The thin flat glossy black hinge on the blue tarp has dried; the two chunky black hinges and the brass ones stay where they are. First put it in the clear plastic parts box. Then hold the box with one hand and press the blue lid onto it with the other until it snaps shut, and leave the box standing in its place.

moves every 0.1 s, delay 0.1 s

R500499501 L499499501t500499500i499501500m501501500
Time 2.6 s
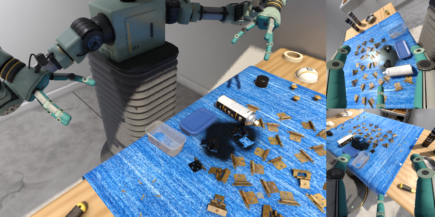C540 R441596366579560488456543421142t500418647i571541647m429541647e363617401 L586589448456562435419503558142t500582647i571459647m429459647e597591543

L498500500500499500500t500491500i492505500m508505500
L496503497501498499500t500488500i490506500m510506500
L491508491503495497500t500489500i490505500m510505500
L485515485505491496500t500492500i490505500m510505500
L479520479507487494500t500494500i490505500m510505500
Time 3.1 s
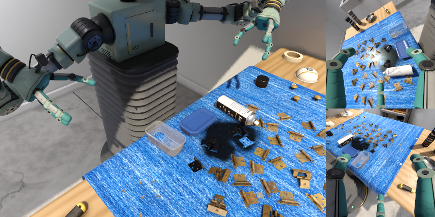C540 R441596366579560488456543421142t500418647i571541647m429541647e363617401 L585590447458563435418503557125t500570647i561465647m439465647e597591542

L475524474508484493500t500495500i491506500m509506500
L473527471508483493500t500495500i491506500m509506500
L472528470508482492500t500493500i490506500m510506500
L471528470506482493500t500492500i490506500m510506500
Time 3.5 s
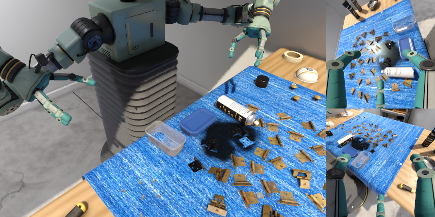C540 R441596366579560488456543421142t500418647i571541647m429541647e363617401 L579598438473571435410505543103t500563647i550471647m450471647e597592537

L471528470505482495500t500491500i490506500m510506500
L471528470504482498500t500492500i490506500m510506500
L471528470503483502500t500492500i489506500m511506500
L472528470502485505500t500492500i495503500m505503500
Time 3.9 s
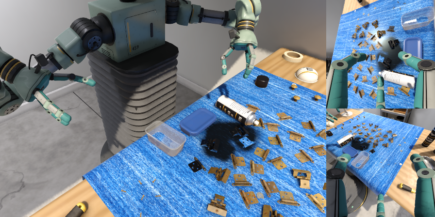C540 R441596366579560488456543421142t500418647i571541647m429541647e363617401 L570608428491577437403508525078t500553647i538478647m462478647e597594524

L472528470501486508500t500489500i495503500m505503500e489525460
R500498502 L472528470501486510500t500488500
L472529470501486511500t500499499i497502499m503502499
L473528470501487511500t500491498i487508496m513508496
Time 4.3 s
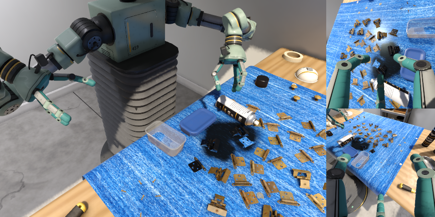C540 R441596366579560488456543421142t500418647i571541647m429541647e363617401 L561618418495578438400501508059t500540647i531482647m469482647e594600511

L473529470500487510500t500495500i499500500m501500500
L473528470500487510500t500491499i492504498m508504498
L472529470500487510500t500499501i506496502m494496502
L472529470501487510500e480517468
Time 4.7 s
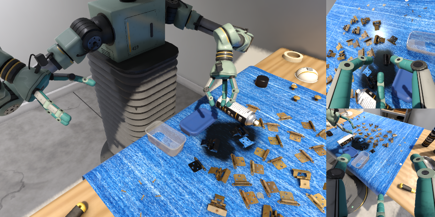C540 R441596366579560488456543421142t500418647i571541647m429541647e363617401 L552628407495578438401489493045t500533646i525486646m475486646e589608499

L473530470503487510500e481508468
L475530470505486510500t500501500e483497466
L476530470509486509500e480492462
L479530472511487508500e478489460
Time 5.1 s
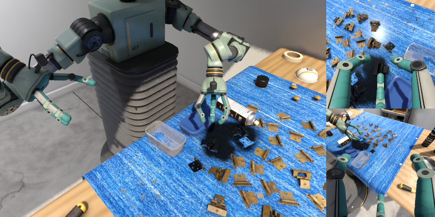C540 R441596366579560488456543421142t500418647i571541647m429541647e363617401 L543638397496580439405478478052t500534647i530483647m470483647e583612489

L482529474513488507500e477488461
L487525480512490505500
L492518486509492504500
L496510492506495502500
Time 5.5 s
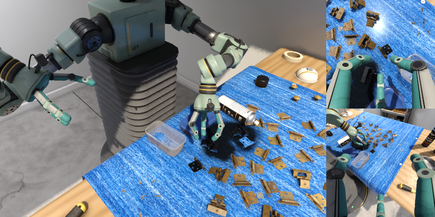C540 R441596366579560488456543422142t500418647i571541647m429541647e363617401 L537649387497587452412474460053t500534647i530483647m470483647e574608475

hold
L499501500
hold
hold
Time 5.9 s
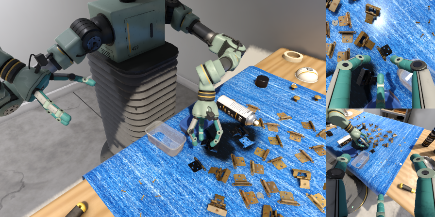C540 R441596366579560488456543421142t500418647i571541647m429541647e363617401 L536651385497589455414475456053t500534647i530483647m470483647e573608473

hold
hold
L500498502
L500497503
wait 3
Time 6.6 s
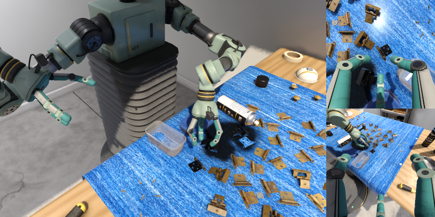C540 R441596366579560488456543421142t500418647i571541647m429541647e363617401 L536651386497589455414475456053t500534647i530483647m470483647e573608473

L500499501t500499500i499501500m501501500
L500500499502500500500t500495500i495503500m505503500
L499502496504500500500
L499506491509500499500t500495500i495503500m505503500
L498510486513500499500t500499500i498501499m502501499
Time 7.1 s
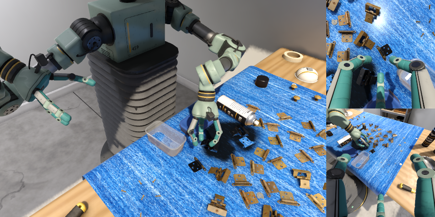C540 R441596366579560488456543421142t500418647i571541647m429541647e363617401 L536652385497590457414476455044t500530647i526485647m474485647e571606470

L498513483516499498500t500495499i494504498m506504498
L498516484518499498500t500497500i498501500m502501500
L498518485519499498500t500497499i496502499m504502499
L499519488519499499500t500501501i501499501m499499501
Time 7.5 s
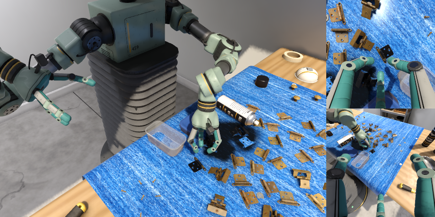C540 R441596366579560488456543421142t500418647i571541647m429541647e363617401 L536656380498596472414485452035t500526646i522488646m478488646e564603462

L499520491517499499500t500501500
L499521494515500499500
L499520497511500499500
L500518499
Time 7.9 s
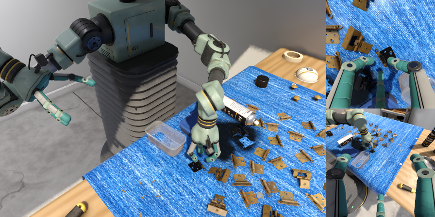C540 R441596366579560488456543421142t500418647i571541647m429541647e363617401 L535664377499600492414496449036t500526646i522487647m478487647e549599451

L501514502503500499500
L501510502
hold
L499501502
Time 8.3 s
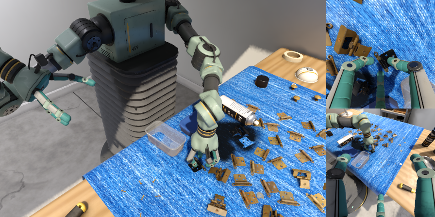C540 R441596366579560488456543421142t500418647i571541647m429541647e363617401 L536669376500600499414499449036t500526646i522487647m478487647e541600447

Lt500500501
Lt500497501i496502500m504502500
Lt500497501i495503500m505503500
Lt500496501
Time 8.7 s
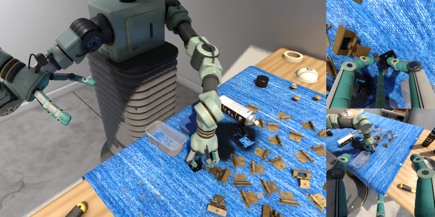C540 R441596366579560488456543421142t500418647i571541647m429541647e363617401 L535669376500600498414499450035t500525646i522487647m478487647e540601447

L501501503t500495500i495503500m505503500
Lt500495500i499501500m505503500
Lt500494500m505504500
Lt500495500m506504499
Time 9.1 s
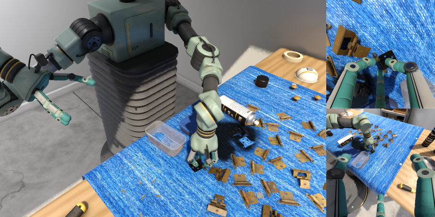C540 R441596366579560488456543421142t500418647i571541647m429541647e363617401 L535669376500600498414499450024t500520647i517489647m483489647e540601447

Lt500495500m500502499
Lt500495500
L500501502t500498500
Lt500498499i494504498m507506497
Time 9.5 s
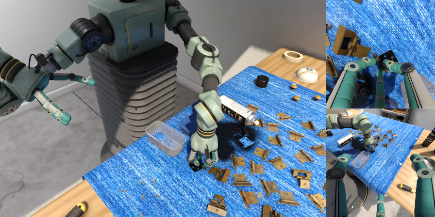C540 R441596366579560488456543421142t500418647i571541647m429541647e363617401 L535669376500600498414499450019t500513646i518489647m486490647e540601447

Lt500495497i490507495m512509494
Lt500492495i487509493m515511492
Lt500492496m511510493
Lt500492496i493506496m509509494
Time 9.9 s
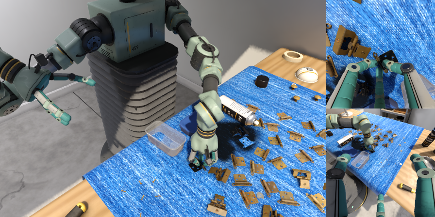C540 R441596366579560488456543421142t500418647i571541647m429541647e363617401 L535669376500600498414499449010t500513646i511492644m492491645e540601447

Li498503499m506510495
hold
Li500502500m506511495
hold
hold
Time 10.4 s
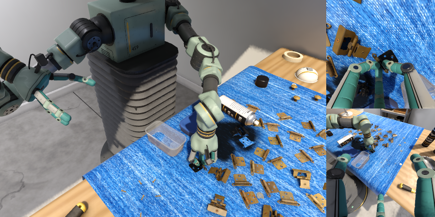C540 R441596366579560488456543421142t500418647i571541647m429541647e363617401 L535669376500600499414500449007t500513645i507494643m493491645e540601447

hold
Lm506512494
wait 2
Lm505513494
L500498502
L500496502
L500493502
L500488503499500499500i496504498m507507496
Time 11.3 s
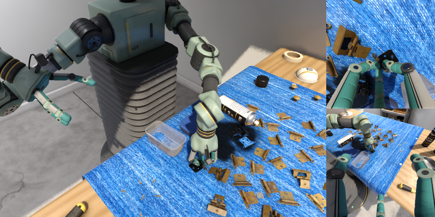C540 R441596366579560488456543421142t500418647i571541647m429541647e363617401 L535669376500600499414500449005t500512645i507494643m494494644e540601447

L500482503495499498500
L500476503492499496500
L499471504487500494500i497504498m505505497
L499468504485500493500t500496499i501501500m501503499
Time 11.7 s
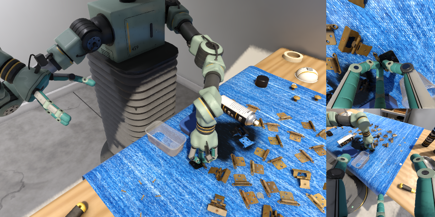C540 R441596366579560488456543421142t500418647i571541647m429541647e363617401 L535665376502600495414499449003t500512645i508494643m495495644e545599449

L499472504486500493500
L499478503489500495500e517498510
L499487502493500497500i499502499
hold
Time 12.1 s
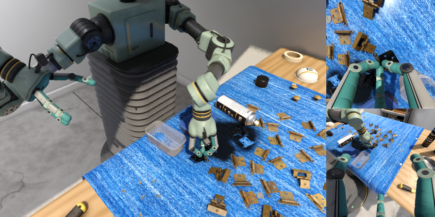C540 R441596366579560488456543421142t500418647i571541647m429541647e363617401 L535655376511597479414498449005t500512646i509493644m495495644e556596455

L500497502
hold
hold
L499496502499501499500
L499494503497503498500e503496501
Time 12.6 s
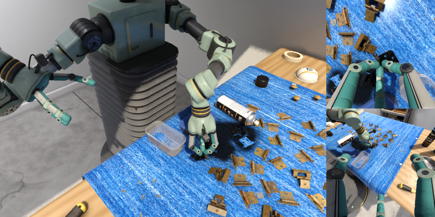C540 R441596366579560488456543421142t500418647i571541647m429541647e363617401 L535655376511597477414498449005t500512646i509493644m495495645e557597455

L498491504494505496500e509491505
L497487505491507494500e512489506
L495484506488509492500e516487510
L493481507486510491500e517482511
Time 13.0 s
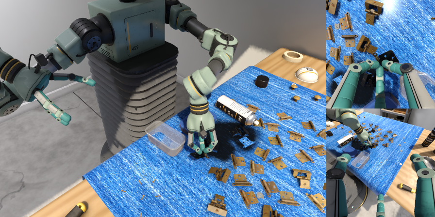C540 R441596366579560488456543421142t500418647i571541647m429541647e363617401 L535653377514595471412499453005t500512646i509493644m495495645e559594457

L490480509485512490500e516477510
L487480511487512489500e511474507
L484481514490513489500e506474503
L481480516494514489500e501475500
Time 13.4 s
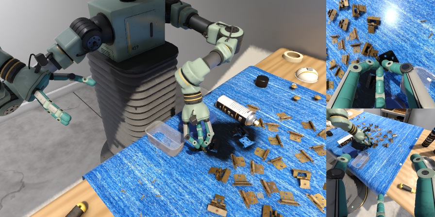C540 R441596366579560488456543421142t500418647i571541647m429541647e363617401 L532647379520587455407503465005t500512646i509493644m495495645e565587460

L478482518498516489500
L475483519502517489500
L473486520504517489500
L471489521505517488500
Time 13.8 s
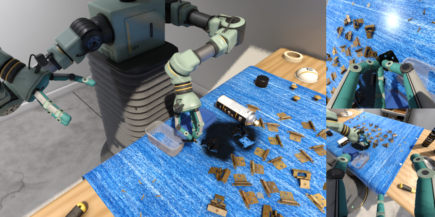C540 R441596366579560488456543421142t500418647i571541647m429541647e363617401 L526641383522582447403513481005t500512646i509493644m495495645e565579460

L472493521506515488500
L474496520507513487500
L476499518508511486500
L479501515510508484500
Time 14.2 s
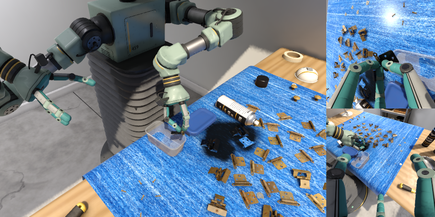C540 R441596366579560488456543421142t500418647i571541647m429541647e363617401 L516638389524582448404527499004t500512646i509493644m495495645e560571457

L481502513511506483500
L483503512511505483500
L485505511512504483500
L486506510512504483500
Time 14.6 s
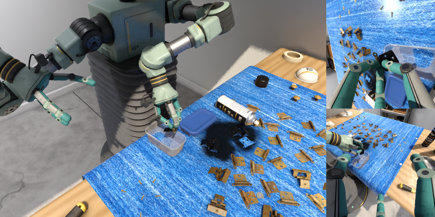C540 R441596366579560488456543421142t500418647i571541647m429541647e363617401 L510639394535583456411544511004t500512646i509493644m495495645e547564451

L487507509511503484500
L489507508510503486500e462502487
L492505506508502490500e477509491
L495504505506502493500e489518493
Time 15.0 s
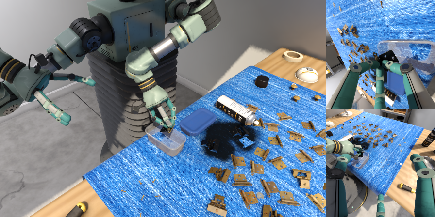C540 R441596366579560488456543421142t500418647i571541647m429541647e363617401 L506642397548580465421557522004t500512646i509493644m495495645e534562445

L497502503503501496500
hold
hold
hold
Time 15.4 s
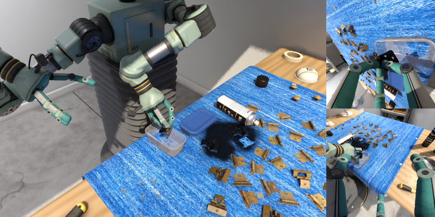C540 R441596366579560488456543421142t500418647i571541647m429541647e363616401 L505643398553579468425561526004t500512646i509493644m495495645e531566444

hold
L500503502
L500509502e502515498
L500519502500499500500e504529497
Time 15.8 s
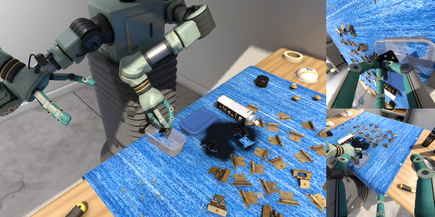C540 R441596366579560488456543421142t500418647i571541647m429541647e363617401 L505644398553579468425561526004t500512646i509493644m495495644e531566444

L500528502e505538497
L500534502e502541497
L500535502e501540498
Re500500500 L500532502e500536499
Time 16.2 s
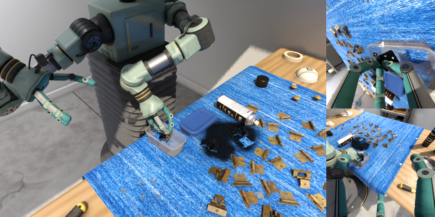C540 R441596366579560488456543421142t500418647i571541647m429541647e363617401 L505653398553579469425561525004t500512646i509493644m495495645e532576443

L500526502e499529500
L500518501e498522500
L500512502
L500506501t500498499i501501500m499502499
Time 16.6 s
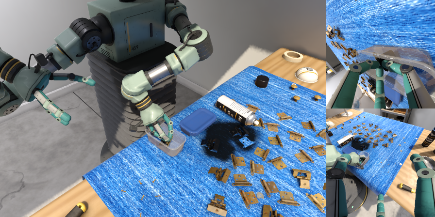C540 R441596366579560488456543421142t500418647i571541647m429541647e363616401 L505662398553579469425561525004t500512646i509493644m495495645e532586443

Lt500502500i504500502m494499501
Lt500505501i506498503m491497502
Lt500505501m491497502
L500499502m495498501
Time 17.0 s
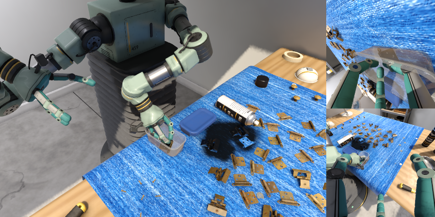C540 R441596366579560488456543421142t500418647i571541647m429541647e363617401 L505663398553579469425561525013t500515646i513492646m489493646e532588443

Lm497499501
Lm498499501
hold
Lm498499501
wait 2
L500496501
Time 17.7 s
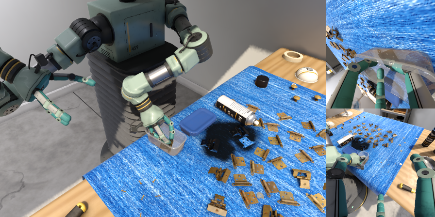C540 R441596366579560488456543421142t500418647i571541647m429541647e363617401 L505663398553579469425561525018t500517647i515491647m486492647e532588443

L500492501
L500484501
L500476502t500504500i503498500m496498500
L501468502499501502500t500512500i511494500m490494500
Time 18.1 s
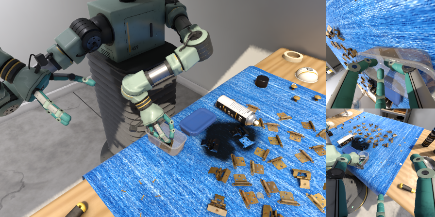C540 R441596366579560488456543421142t500418647i571541647m429541647e363617401 L505661398553579469425561525019t500517647i515491647m484491647e532586443

L501464502498502503500t500520500i517490500m484490500
L503465504498504506500t500524500i522487500m479488500e516472506
L505469506497505507500t500526500i524486500m477487500
L507473508497506509500t500526499i525486499m476486499
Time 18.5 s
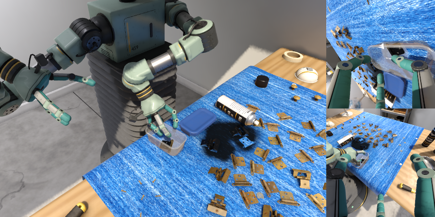C540 R441596366579560488456543421142t500418647i571541647m429541647e363617401 L505650398549580466423558526063t500541647i533480647m466481647e536578444

L509477510496507510500t500525499i525486499m475486499e535484516
L511481512496507511500t500527499i524486499m475486499e536487518
L512484514496508511500t500519500i519489499m481489499e539490521
L512486515496508511500
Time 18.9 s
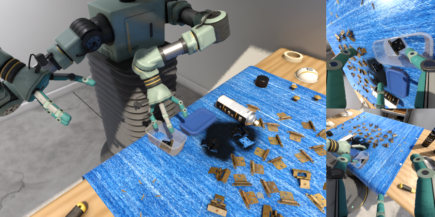C540 R441596366579560488456543421142t500418647i571541647m429541647e363617401 L508643401537584459419550530132t500575647i564463647m436463647e546572449

L514487516496508511500t500506500i504498500
L515488517496507511500t500503500
R500499502t500504500i497498500m503498500 L515490517495507510500t500501500
R500503503498500500500t500510500i492496500m508496500 L515491517495508510500
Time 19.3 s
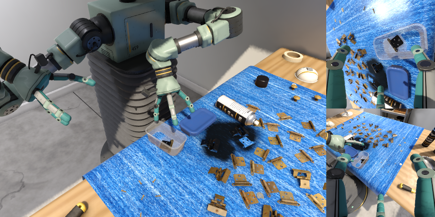C540 R441596366579560488456543421142t500418647i571541647m429541647e363617401 L512639406522585453416542535142t500583646i571459646m429459646e560571457

R501509505496499499500t500509503i488493504m512493504 L515492518495508509500
R503520509492498498500t500501500i499499500m501499500 L516493518495507508500
R505530513489497497500t500500499i498499499m502499499 L516494518496506507500
R507540517485497496500i501501498m499501498 L516495518497506504500
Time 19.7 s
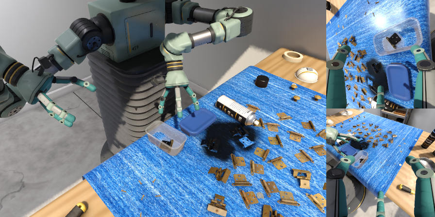C540 R441600367580558486457540419130t500426648i563536649m437536649e363620403 L516637411510584446415535540142t500582647i571459647m429459646e573574468

R508546520483497496500t500502499i499500499m501500499 L516496518498505502500
R509549520481497496500t500508501i491495501m509495501 L515496517499504499500
R509549519481497496500t500520502i475485502m525485502 L515497517500504498500
R508548516480497496500t500504501i496497501m504497501e520549560 L515498517500504498500
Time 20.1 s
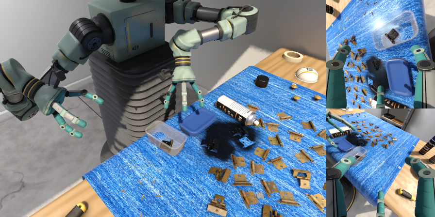C540 R444615372584551478462525411119t500431647i557533648m443533648e366637417 L521636416505583444417534544142t500582647i571459647m429459646e581576477

R508547513480497497500t500494499i509505498m491505498e522544561 L516499518501504498500
R509546512480497497500t500489498e525538561 L516499518500504498500
R510544513480498497500e527532560 L516499517500503497500
R512542515480498497500i503502499m497502499e528528561 L516500517500503497500
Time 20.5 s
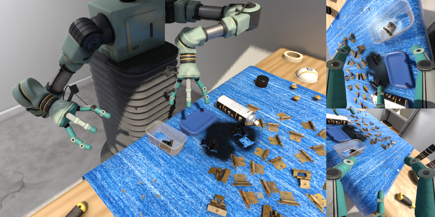C540 R447631376587541471466506406123t500430647i560534647m440534647e372652437 L526636422504583444420536548142t500582647i571459647m429459646e585574484

R514539518480499498500e530524561 L515501516500503497500
R518536522480499498500e529518561 L516501515500504497500
R521534525480499498500e522509560 L516502514500504498500
R522529526482499498500e511500554 L516502513501503498500
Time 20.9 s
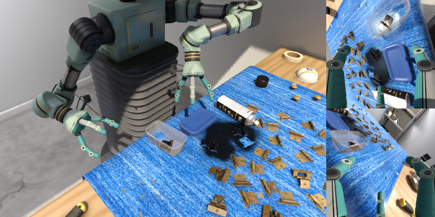C540 R452644382588531464467486407126t500429647i561535647m439535647e382661458 L531636426505583444423539551142t500582647i571459647m429459646e589574491

R522523525484500499500e489486544 L514503511502503498500
R522520525485500499500e463470530 L512503510502503498500
R525519529485500499500e446458515 L511505511504503498500
R528519535485501499500e445456503 L511506513506503499500
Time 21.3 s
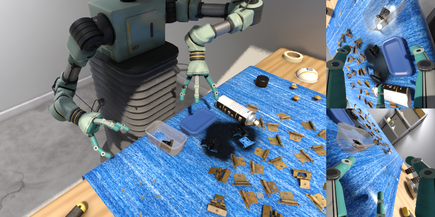C540 R460652390589522460468469411126t500429647i561535647m439535647e380658474 L536638430504584445426539554142t500582647i571459647m429459646e591574497

R531517543486501498500e461466502 L511509513509503499500
R534513549487501498500e481480507 L511511513510504499500
R532509551489501499500e496491514 L510512510511504499500
R528505549491501499500e503496519 L508512507510503499500
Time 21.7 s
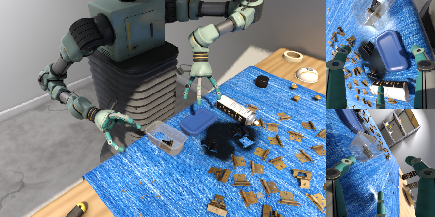C540 R470657403589514456466456417126t500429647i561535647m439535647e366646476 L540641434503588453429535561142t500582647i571459647m429459646e593573501

R521502540494500499500e505498517 L505510504508502499500
R514501530e505499513 L502508502506502499500
R508500517498500500500e502500506 L501504501
Re500500501
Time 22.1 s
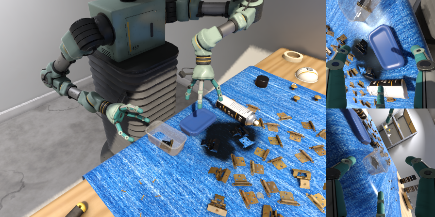C540 R477659416589511455465451420126t500429647i561535647m439535647e367645482 L542645436503592461431530566142t500582647i571459647m429459646e593573501

R501499503 L500499500501500500500
hold
L499499500
hold
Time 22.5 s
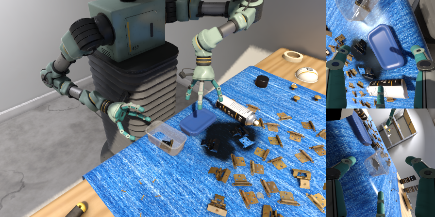C540 R477659417588511455465450421126t500429647i561535647m439535647e367645482 L542645435503593463431529566142t500582647i571459647m429459646e592572500

L499499501
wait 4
R499498501
hold
hold
hold
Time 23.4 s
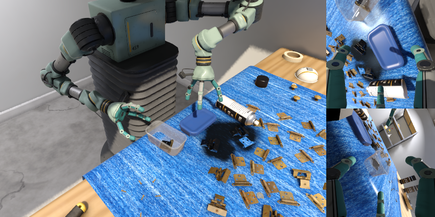C540 R477658417589511455465450421126t500429647i561535647m439535647e367645482 L542645435503593463431529566142t500582647i571459647m429459646e592572500

L500501498502500500500
L500504495504500500500
R499499501 L500509489509500500500
L500514485513500501500
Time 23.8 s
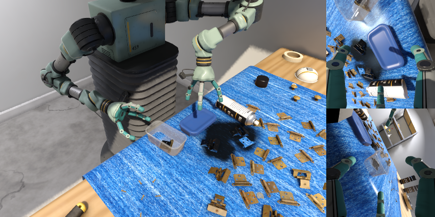C540 R477658417588511455465450421126t500429647i561535647m439535647e367645482 L542646435503593464431528567142t500582647i571459647m429459646e592572499

L501519482516500501500
L501522482518500501500
L500525485518500501500
L500526488518499501500
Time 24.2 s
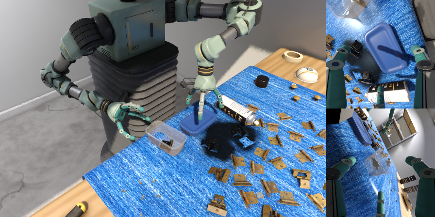C540 R477658417588511455465450421126t500429647i561535647m439535647e367644482 L542652430502598480431516570142t500582647i571459647m429459646e588573489

L499526492514499501500
L500524496510500501500
L500522499506500501500
L500519500
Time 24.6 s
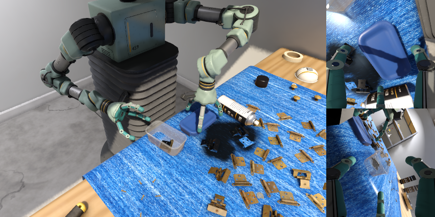C540 R477658417588511455465450421126t500429647i561535647m439535647e367644482 L542661427500600498430502572142t500582647i571459647m429459646e583577480

L500515501
L500511501
L500505501
hold
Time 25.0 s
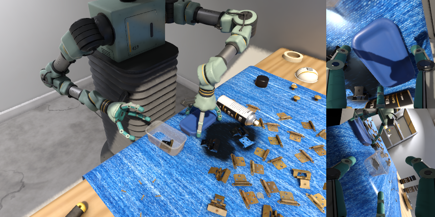C540 R477658417588511455465450421126t500429647i561535647m439535647e367644482 L542667427500600500430500572142t500582647i571459647m429459646e582581478

hold
Lt500495500i496502500m504502500
Lt500488500i489506500m511506500
Lt500488500i490506500m511506500
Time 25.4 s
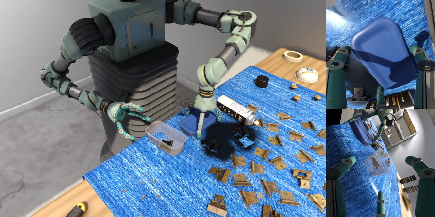C540 R477658417588511455465450421126t500429647i561535647m439535647e367644482 L542667427500600500430500572142t500579647i568461647m432460647e582581478

Lt500490500i491505500m509505500
Lt500498500i501500500m500501500
Lt500500502i493504502m507504502
Lt500494503i485509503m514509503
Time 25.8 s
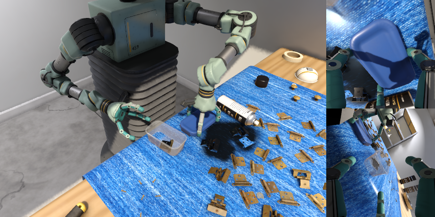C540 R477658417588511455465450421126t500429647i561535647m439535647e367644482 L542667427500600500430500572127t500571647i562464646m439464646e582581478

Lt500489503i480512502m520512502
Lt500487502m518510502
Li483510502
hold
hold
Li483511502
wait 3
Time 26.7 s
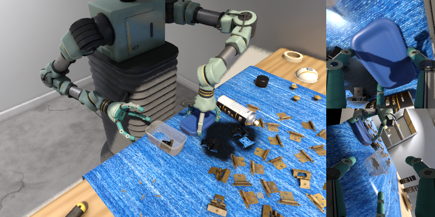C540 R477658417588511455465450421126t500429647i561535647m439535647e367644482 L542667427500600500430500572124t500572648i560466647m441466647e582581478

Li484511502m516511502
L500497501
L500493501
L500483501
L500472501e503485505
L500459501
L499453501
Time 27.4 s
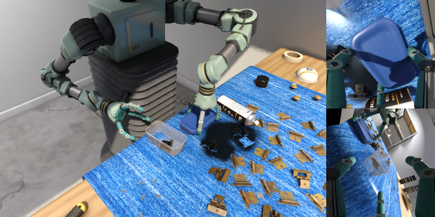C540 R477658417588511455465450421126t500429647i561535647m439535647e367644482 L542663427500600500430500571124t500573648i560466647m441466647e582579479

L499456501
L499466501i484512502
L499479501
L500489501
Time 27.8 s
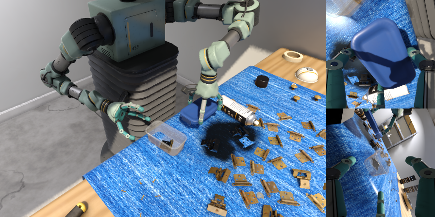C540 R477658417588511455465450421126t500429647i561535647m439535647e367644482 L542650427500600500430500572124t500573648i560466647m441467647e582570481

hold
hold
Lm515511502
hold
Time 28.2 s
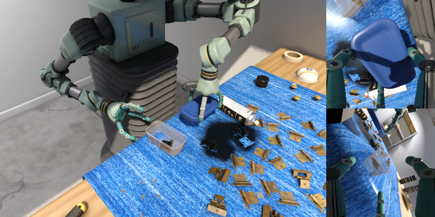C540 R477658417588511455465450421126t500429647i561535647m439535647e367644482 L542647427500600500430500572124t500573647i560467647m441467647e582568481

hold
L498498500500498500500
L496497499500496500500
L493495497500491500500
L490494496500487500500
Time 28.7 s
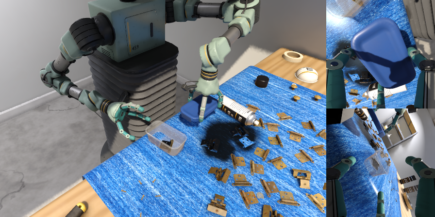C540 R477658417588511455465450421126t500429647i561535647m439535647e367644482 L542647426500600500429500570124t500573647i560467647m441467647e582568481

L487492494500482500500
L485492492500479500500i484512502m515512502
L484493491500478500500
L483494490499477500500
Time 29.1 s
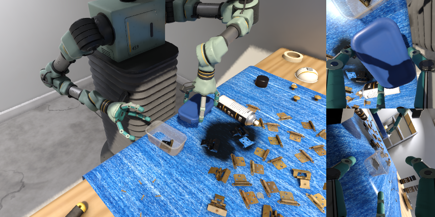C540 R477658417588511455465450421126t500429647i561535647m439535647e367644482 L538645424500600500418500557124t500573647i560467647m441467647e580568478

L482495491499477500500
L482496491500477500500
L481496491500477500500
L482497490500477500500i485513501m515511501
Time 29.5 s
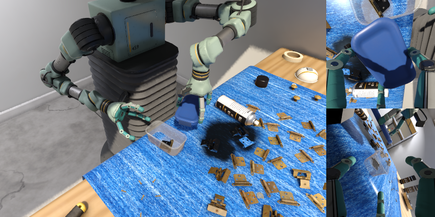C540 R477658417588511455465450421126t500429647i561535647m439535647e367644482 L533644421500600500406500534124t500573647i560467647m440468648e577569473

L482497490500477500500
L482498490500478500500
L482498491500477500500
L481499491499477500500
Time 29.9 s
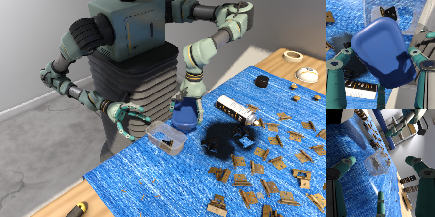C540 R477658417588511455465450421126t500429647i561535647m439535647e367644482 L527643417500600500400500508124t500574647i560468647m441468648e573570468

L482499491499477500500
L482500491499477501500
L482500491500477501500t501487503i485512502m513511502
L482501491500477501500e487512487
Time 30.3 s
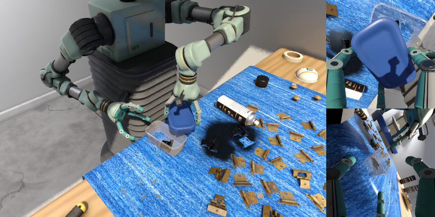C540 R477658417588511455465450421126t500429647i561535647m439535647e367644482 L521643414500600500402500482124t500574647i560468647m441468648e569572464

L482501490500478500500t501485503m513511501
L482502490500478500500
L482503491500477500500
L483504491500477500500
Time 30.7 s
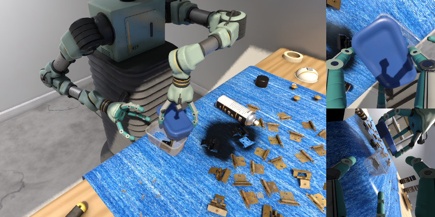C540 R477658417588511455465450421126t500429647i561535647m439535647e367644482 L515644410499600500410499457124t500575647i560468647m440469648e564575460

L484505492500477500500
L484506492500478500500
L486507493499479500500
L487507494499481500500
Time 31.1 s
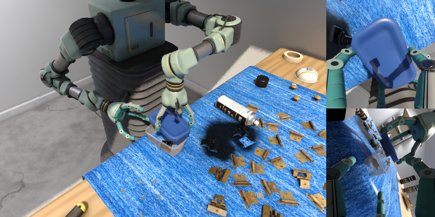C540 R477658417588511455465450421126t500429647i561535647m439535647e367644482 L510646407499600501424500435124t500575647i560468647m440469648e559578456

L491506496500485500500
L494504498500490500500
L497502499
hold
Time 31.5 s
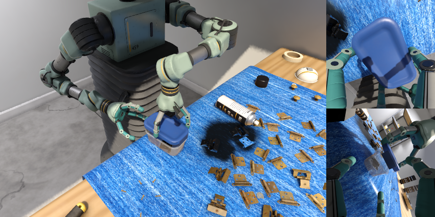C540 R477658417588511455465450421126t500429647i561535647m439535647e367644482 L506648405499600500437500422124t500575647i560468647m440469648e556581454

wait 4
Li486512501m512510501
hold
hold
L503501503498500502500t501486502i487512501m512510501
R501499501 L505503504496500504500
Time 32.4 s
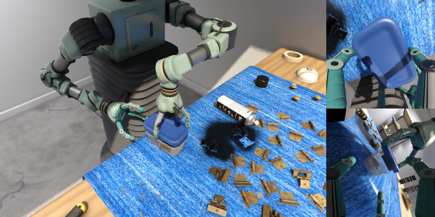C540 R477658417588511455465450421126t500429647i561535647m439535647e367644482 L506649404499600500438500421124t500575647i560469647m440469647e556582453

R505499500500499500500 L507507506495500506500
R510498498500498500500 L507510506495500507500t501486503i488511502m510509501
R519498493500497500500 L505511505496500505500
R525499489500497500500e526528488 L502510503497500504500
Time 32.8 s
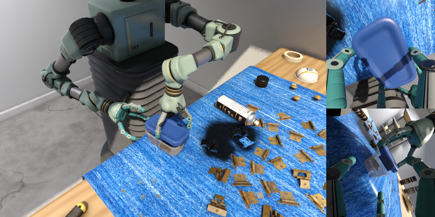C540 R479658416589511456466450420126t500429647i561535647m439535647e368645482 L508652406493600495439492422124t500575647i560469647m440469647e561585457

R529499486e529531484 L499507502
R528500485t500506500i497498500m503498500e530529484 L497504502
R526500485500499500500t500514500i490494500m510494500e531527487 L497502500
R524500486i490494500m510494500e531523489 L496501499
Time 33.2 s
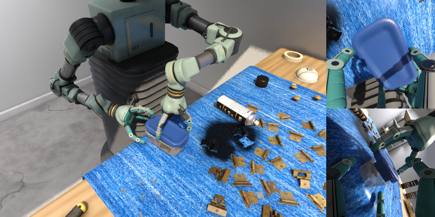C540 R488659412590511458468450419121t500433647i560534647m440535647e377654478 L507654406490599494439489422125t500575647i560469648m440469647e563589459

R519499488i490494500m510494500 L497499497499500499500
R514499492t500503500i491495500m508495500 L497498497
Rt500502500i496498500m504498500 L497498498501500498500
R503500499t500505500i496498500m504498500 L498499499502500497500
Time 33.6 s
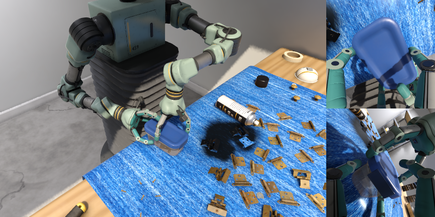C540 R494659408590511458468450419095t500443647i547527647m452528647e385660475 L506655405491599493439489422125t500575647i560469648m440469647e562589458

Rt500496500i497498500m504498500 L498500500504500495500
Rt500499501i492495500m509494500 L498501500504500495500
R501499501t500504500i487492499m515491499 L498501500504500495500
Rt500509500i486492498m516490498 L499501500503500496500t501485502i488511501m509510501
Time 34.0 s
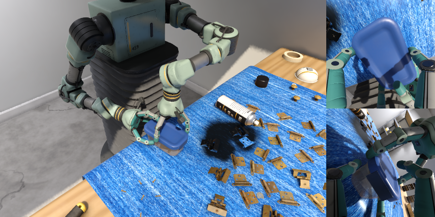C540 R494659407590511458468450419090t500443647i542524647m454527647e386661474 L506655404496600497438495421124t500575647i561469648m440468647e559588455

Rt500511499i486492497m520488497 L500502501
Rt500502500i510506501m499499500
L500501501t501487503
Rt500502499m496498500 L500500501500500500500
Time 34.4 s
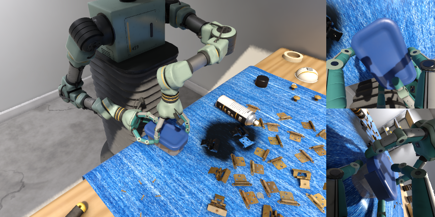C540 R495659407590511458469450419081t500447647i535520646m456528646e386661475 L506656404499600500438499421124t500574647i560468648m440468647e556586454

Rm499497500 Lt501487503
Rt500502500
Rt500502500m501496501
hold
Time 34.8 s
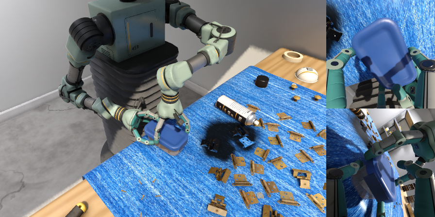C540 R495659407590511458468450419090t500448646i544526647m453528647e386661475 L506656404499600500438499421125t500575647i560468648m439469647e556587454

Rm502496501
Rt500502500m503495500
hold
R501499502t500503500m503495500
Rm503495500
Rm504495500
hold
Rm505494500
hold
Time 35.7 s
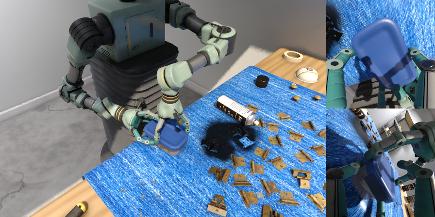C540 R495659407590511458468450419089t500448646i544526647m453527647e386661475 L506656404499600500438499421125t500575647i560468647m439469647e556587454

Rm505494499 Lt500493502i495506501m505505501
Rm505493499 Lt500501500i500500501m500500501
Rm506493499 L499498501t500501500i501499500m499499500
Lt500502500i502499500m498499500
Rm506493500 Lt500503500i503499500m497499500
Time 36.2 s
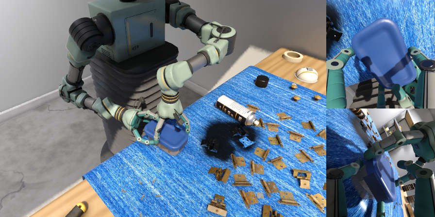C540 R495659407590511458468450419089t500448646i544526647m454527646e387661475 L506656404499600500438499421128t500576647i561466648m438467647e556587454

hold
Rm506493500 Lt500501500i502500500m498500500
Rm506493500
hold
Rt500504501m506493500
L500496502
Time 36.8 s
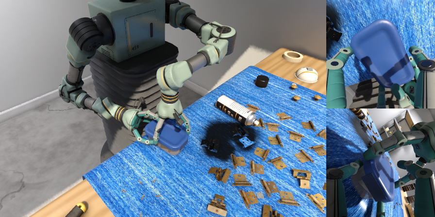C540 R495659407590511458469450419089t500447646i544526647m455526646e386661475 L506656404499600500438499421134t500579647i565465647m435466647e556587453

Rt500505500m506493500 L500491502
Rt500506500 L500486501t500490499i494501499m508501499
Rt500504500i496498500m506496500 L500484501t500487499i490503499m511502499
Rt500506499i492495499m509494499 L500487501t500488499i501497499m507501500
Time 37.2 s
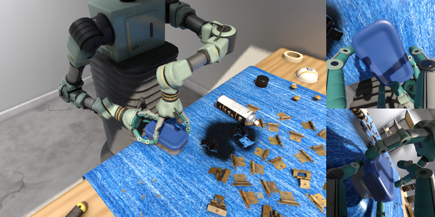C540 R495659407590511458469450419089t500447647i544526647m454526647e386661475 L506654404499600500438499421131t500576647i564466647m437467647e556585454

Rt500507499i490494499m512493499 Lt500492500m497497500
Rt500505499i494497499m509494499 Lt500494500
Rt500503500i500501500m505494500 L500497501t500494500
Rt500502500i504502501m502494500 L499498501t500494500
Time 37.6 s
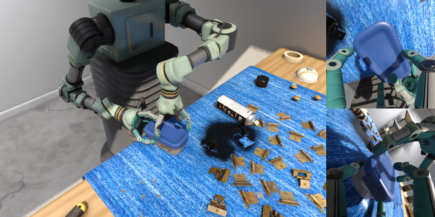C540 R495659407590511458469450419081t500447647i536521646m457528647e386661475 L506651404499600500438499421122t500563647i564463646m439465646e556583454

Rt500502500i505503501m501495500 Lt500494500
Rt500501500i504502500m501496500
Ri503502500m502497500 L499499501
L499498500500500499500
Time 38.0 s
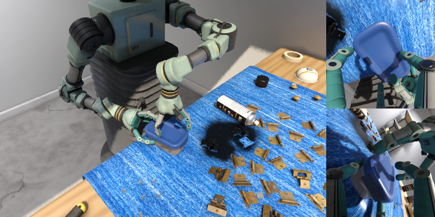C540 R495659407590511458469450419086t500446647i540523647m454527647e386661475 L506651404499600500438499421119t500555646i565463646m438464646e556583453

Rt500501500i502501500m502498500 Lt500499500
hold
L499499501t500509500i497501501m503502501
Rt500503500i499499500m503497500 L499499501t500505501i491505502m509505502
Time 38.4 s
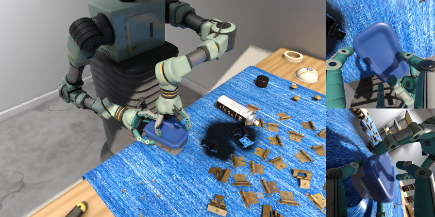C540 R495659407590511458469450419088t500446647i542524647m454527647e386661475 L505651404500600500438500421118t500554646i565463646m438464646e555583453

Ri498499500m505496500 Lt500501500i493504500m507504500
Rt500504500i497498500 L499499501t500494500i491505500m509505500
Rt500503500i498499500 Li503498499m508505499
Rt500502500i501500500m503497500 L499499501t500496500m509505500
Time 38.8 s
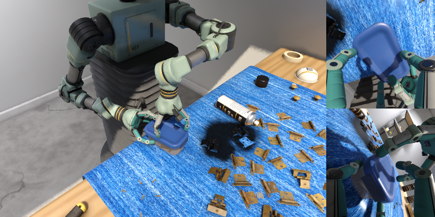C540 R495659407590511458469450419086t500446647i541524647m455527647e386661475 L505651404500600500438500421108t500557647i558466647m446469647e555583453

L499500501t500497500m504502500
Rt500501500i502501500m502497500 L499501501t500496500m504502500
Rm502498500 L499503501t500506500i497502501
Ri502501500 L500505501t500501500i489507502m509505499
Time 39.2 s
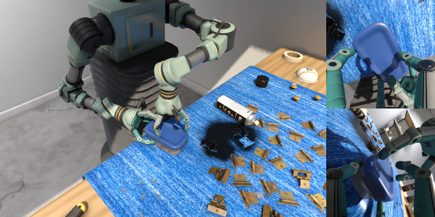C540 R495659407590511458469450419087t500446647i541524647m455527647e386661475 L505651404500600500438500421103t500552647i562464646m453473647e555583453

Ri501501500 L500507501t500501500i494504500m502501500
Rt500502500m503497500 L500508501i492505499
Rt500503500i498499500m504496500 L500509501i492505499
Rt500504500i497498500m505496500 L500511501500500500500t500499500i490506500
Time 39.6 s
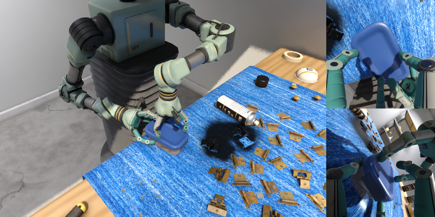C540 R495659408590511458469450419088t500446647i542524647m454527647e386661475 L505653403500600500438500421096t500554647i556467647m458475646e554584452

L500513502t500498500i488507501
Rt500503500i499499500 L500514502t500498500i494504501
Rt500502500i501501500m504497500 L500515502t500497500
Rm503497500 Lt500502500
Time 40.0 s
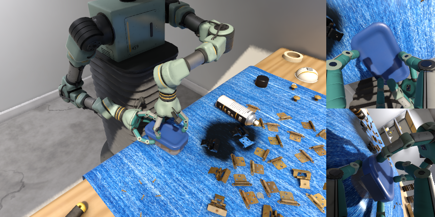C540 R495659408590511458469450419086t500446647i540523647m454527647e386661474 L505653403501600500438500421094t500554647i553469646m457475645e554584452

Rt500501500i502501500 L501515502t500502500
Ri502501500m502498500
hold
Rm503498500 Lt500499500i495503501m502502501
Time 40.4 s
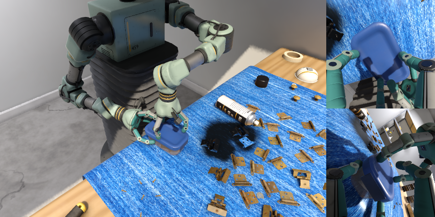C540 R495659408590511458469450419088t500446647i542524647m454527647e387661474 L505653403501600501438501421094t500554646i553469645m457475645e553584452

Rt500503500i498499500m506496500 Lt500493500i489506501m509505501
Rt500504500i496498500m507495499 Lt500488500i482510501m515509500
Lt500486499i479512500m518511499
Ri499499500m505496500
Rt500502500i501501500m504497500
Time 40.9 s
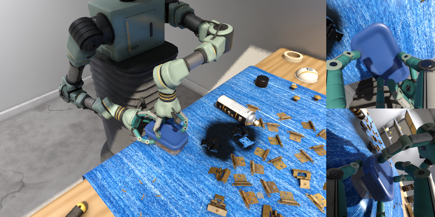C540 R495659408590511458468450419085t500447647i539523647m455527647e387661474 L505653403501600499438500421083t500552646i550469645m467481645e553584452

Ri502501500m503497500 Lt500492500i487510501m500501500
Rt500501500i503502500m502498500 Lt500496501i492507502m493496502
L501511505t500498501i495506502m490494502
Rt500501500m502498500 L501508504t500499501i496505502m491495502
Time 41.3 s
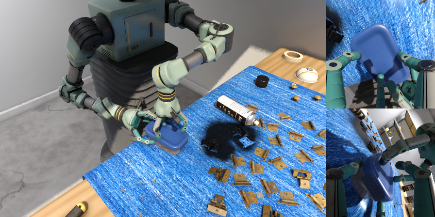C540 R495659408590511458468450419087t500446647i541524647m454527647e387661474 L505654403502600497438499422081t500552646i550469645m470483645e553584452

Rt500501500i499500500m501499500 L501503504t500499500i497504502m493496501e503507502
Rt500499500m499500500e500500500 L501496503t500500501i498503502m494496501e503504502
Rt500498500i501500500m498501500 L502488503500500503500m495497500
Rt500496500i503501500m497502500 L503479503497500503500t500499500
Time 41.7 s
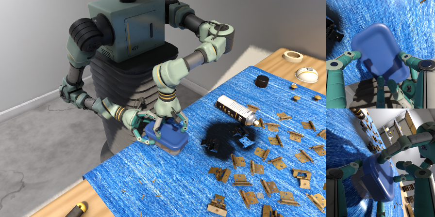C540 R495659407590511458469450419088t500445647i541524647m454527647e387662475 L505653403501600499438500421087t500553647i550471646m462478646e554584452

Rt500496500i504502500m496502500 L506470502492500504500t500506501i504498501m492495502
Rt500489500i514508500m490506500 L508466503488500504500t500520502i515491502m479488503
Rt500485500i518511500m487507500 L511465504484500505500t500527500i521488500m474485501
Rt500489500i515509500 L513465507482500505500t500519499i517490498m476486498
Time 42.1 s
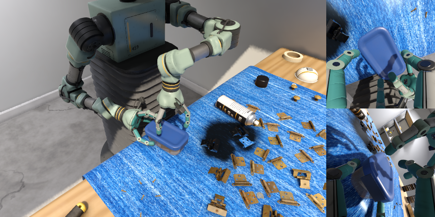C540 R495659408590511458469450419113t500434647i554531647m444533647e386661475 L507643403497599487438488422124t500571649i562464649m443467649e561581457

R497499503 L515465510480500506500t500512497i509495498
R494498505 L516465513479500506500
R487498510 L516467516479500506500t500503499
R481498513 L515468518480500506500t500500501
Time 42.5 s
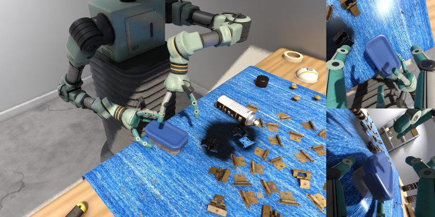C540 R493659409590511458469450419126t500429647i561536647m439536647e384660475 L512632406491593465440467427142t500583646i571459647m429459647e574579468

R475498513 L514471518481500505500t500499501
R472497510 L513475517483500505500t500499500
R469497501 L510481514487500504500
R468497491500500501500 L507487510491500503500
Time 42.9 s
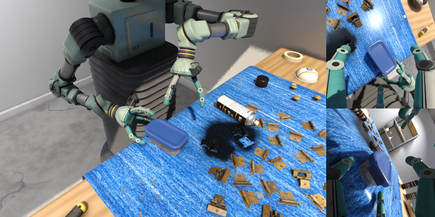C540 R486659412590511459469450419126t500429647i561536647m439536647e376655476 L516624410486585449442451435142t500582647i571459647m429459647e581580477

R465497481501500502500 L504493506
R462496475501500503500
R459494475502501504500 L500498501499500500500
R458493477502501504500
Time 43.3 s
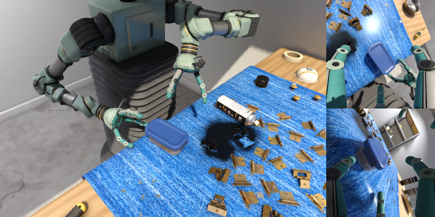C540 R475658406590513459470450418126t500429647i561536647m439536647e364645468 L517622412485581444443446438142t500582646i571459647m429459647e585582483

R464491483502501504500
R473491488502500504500
R483492494501500504500
R491494499
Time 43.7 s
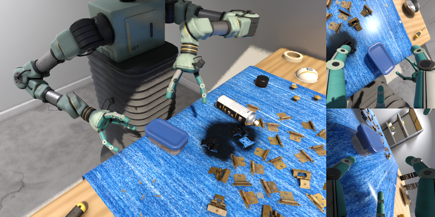C540 R463656400589519459472451417126t500429647i561536647m439536647e352632460 L517622412485581444443446438142t500582646i571459647m429459647e585582483

hold
R499497503
hold
hold
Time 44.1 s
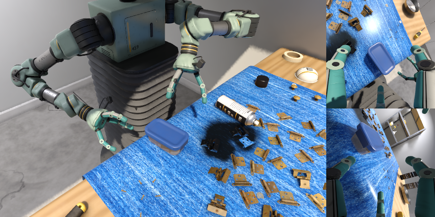C540 R462655399589520459473451417126t500429647i561536647m439536647e350630460 L517622412485581444443446438142t500582646i571459647m429459647e585582483

R500499501
hold
hold
hold
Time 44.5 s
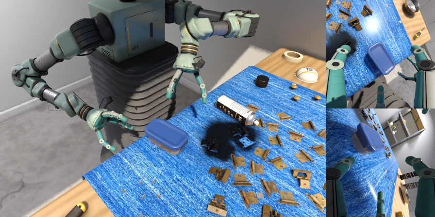C540 R462655399589520459473451417126t500429647i561536647m439536647e351630460 L517622412485581444443446438142t500582646i571459647m429459647e585582483

hold
hold
hold
hold
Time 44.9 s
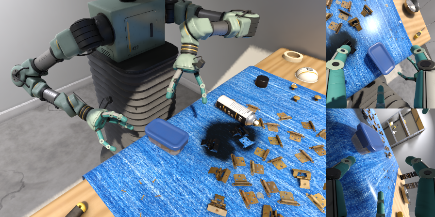C540 R462655399589520459473451417126t500429647i561536647m439536647e351630460 L517622412485581444443446438142t500582646i571459647m429459647e585582483

done
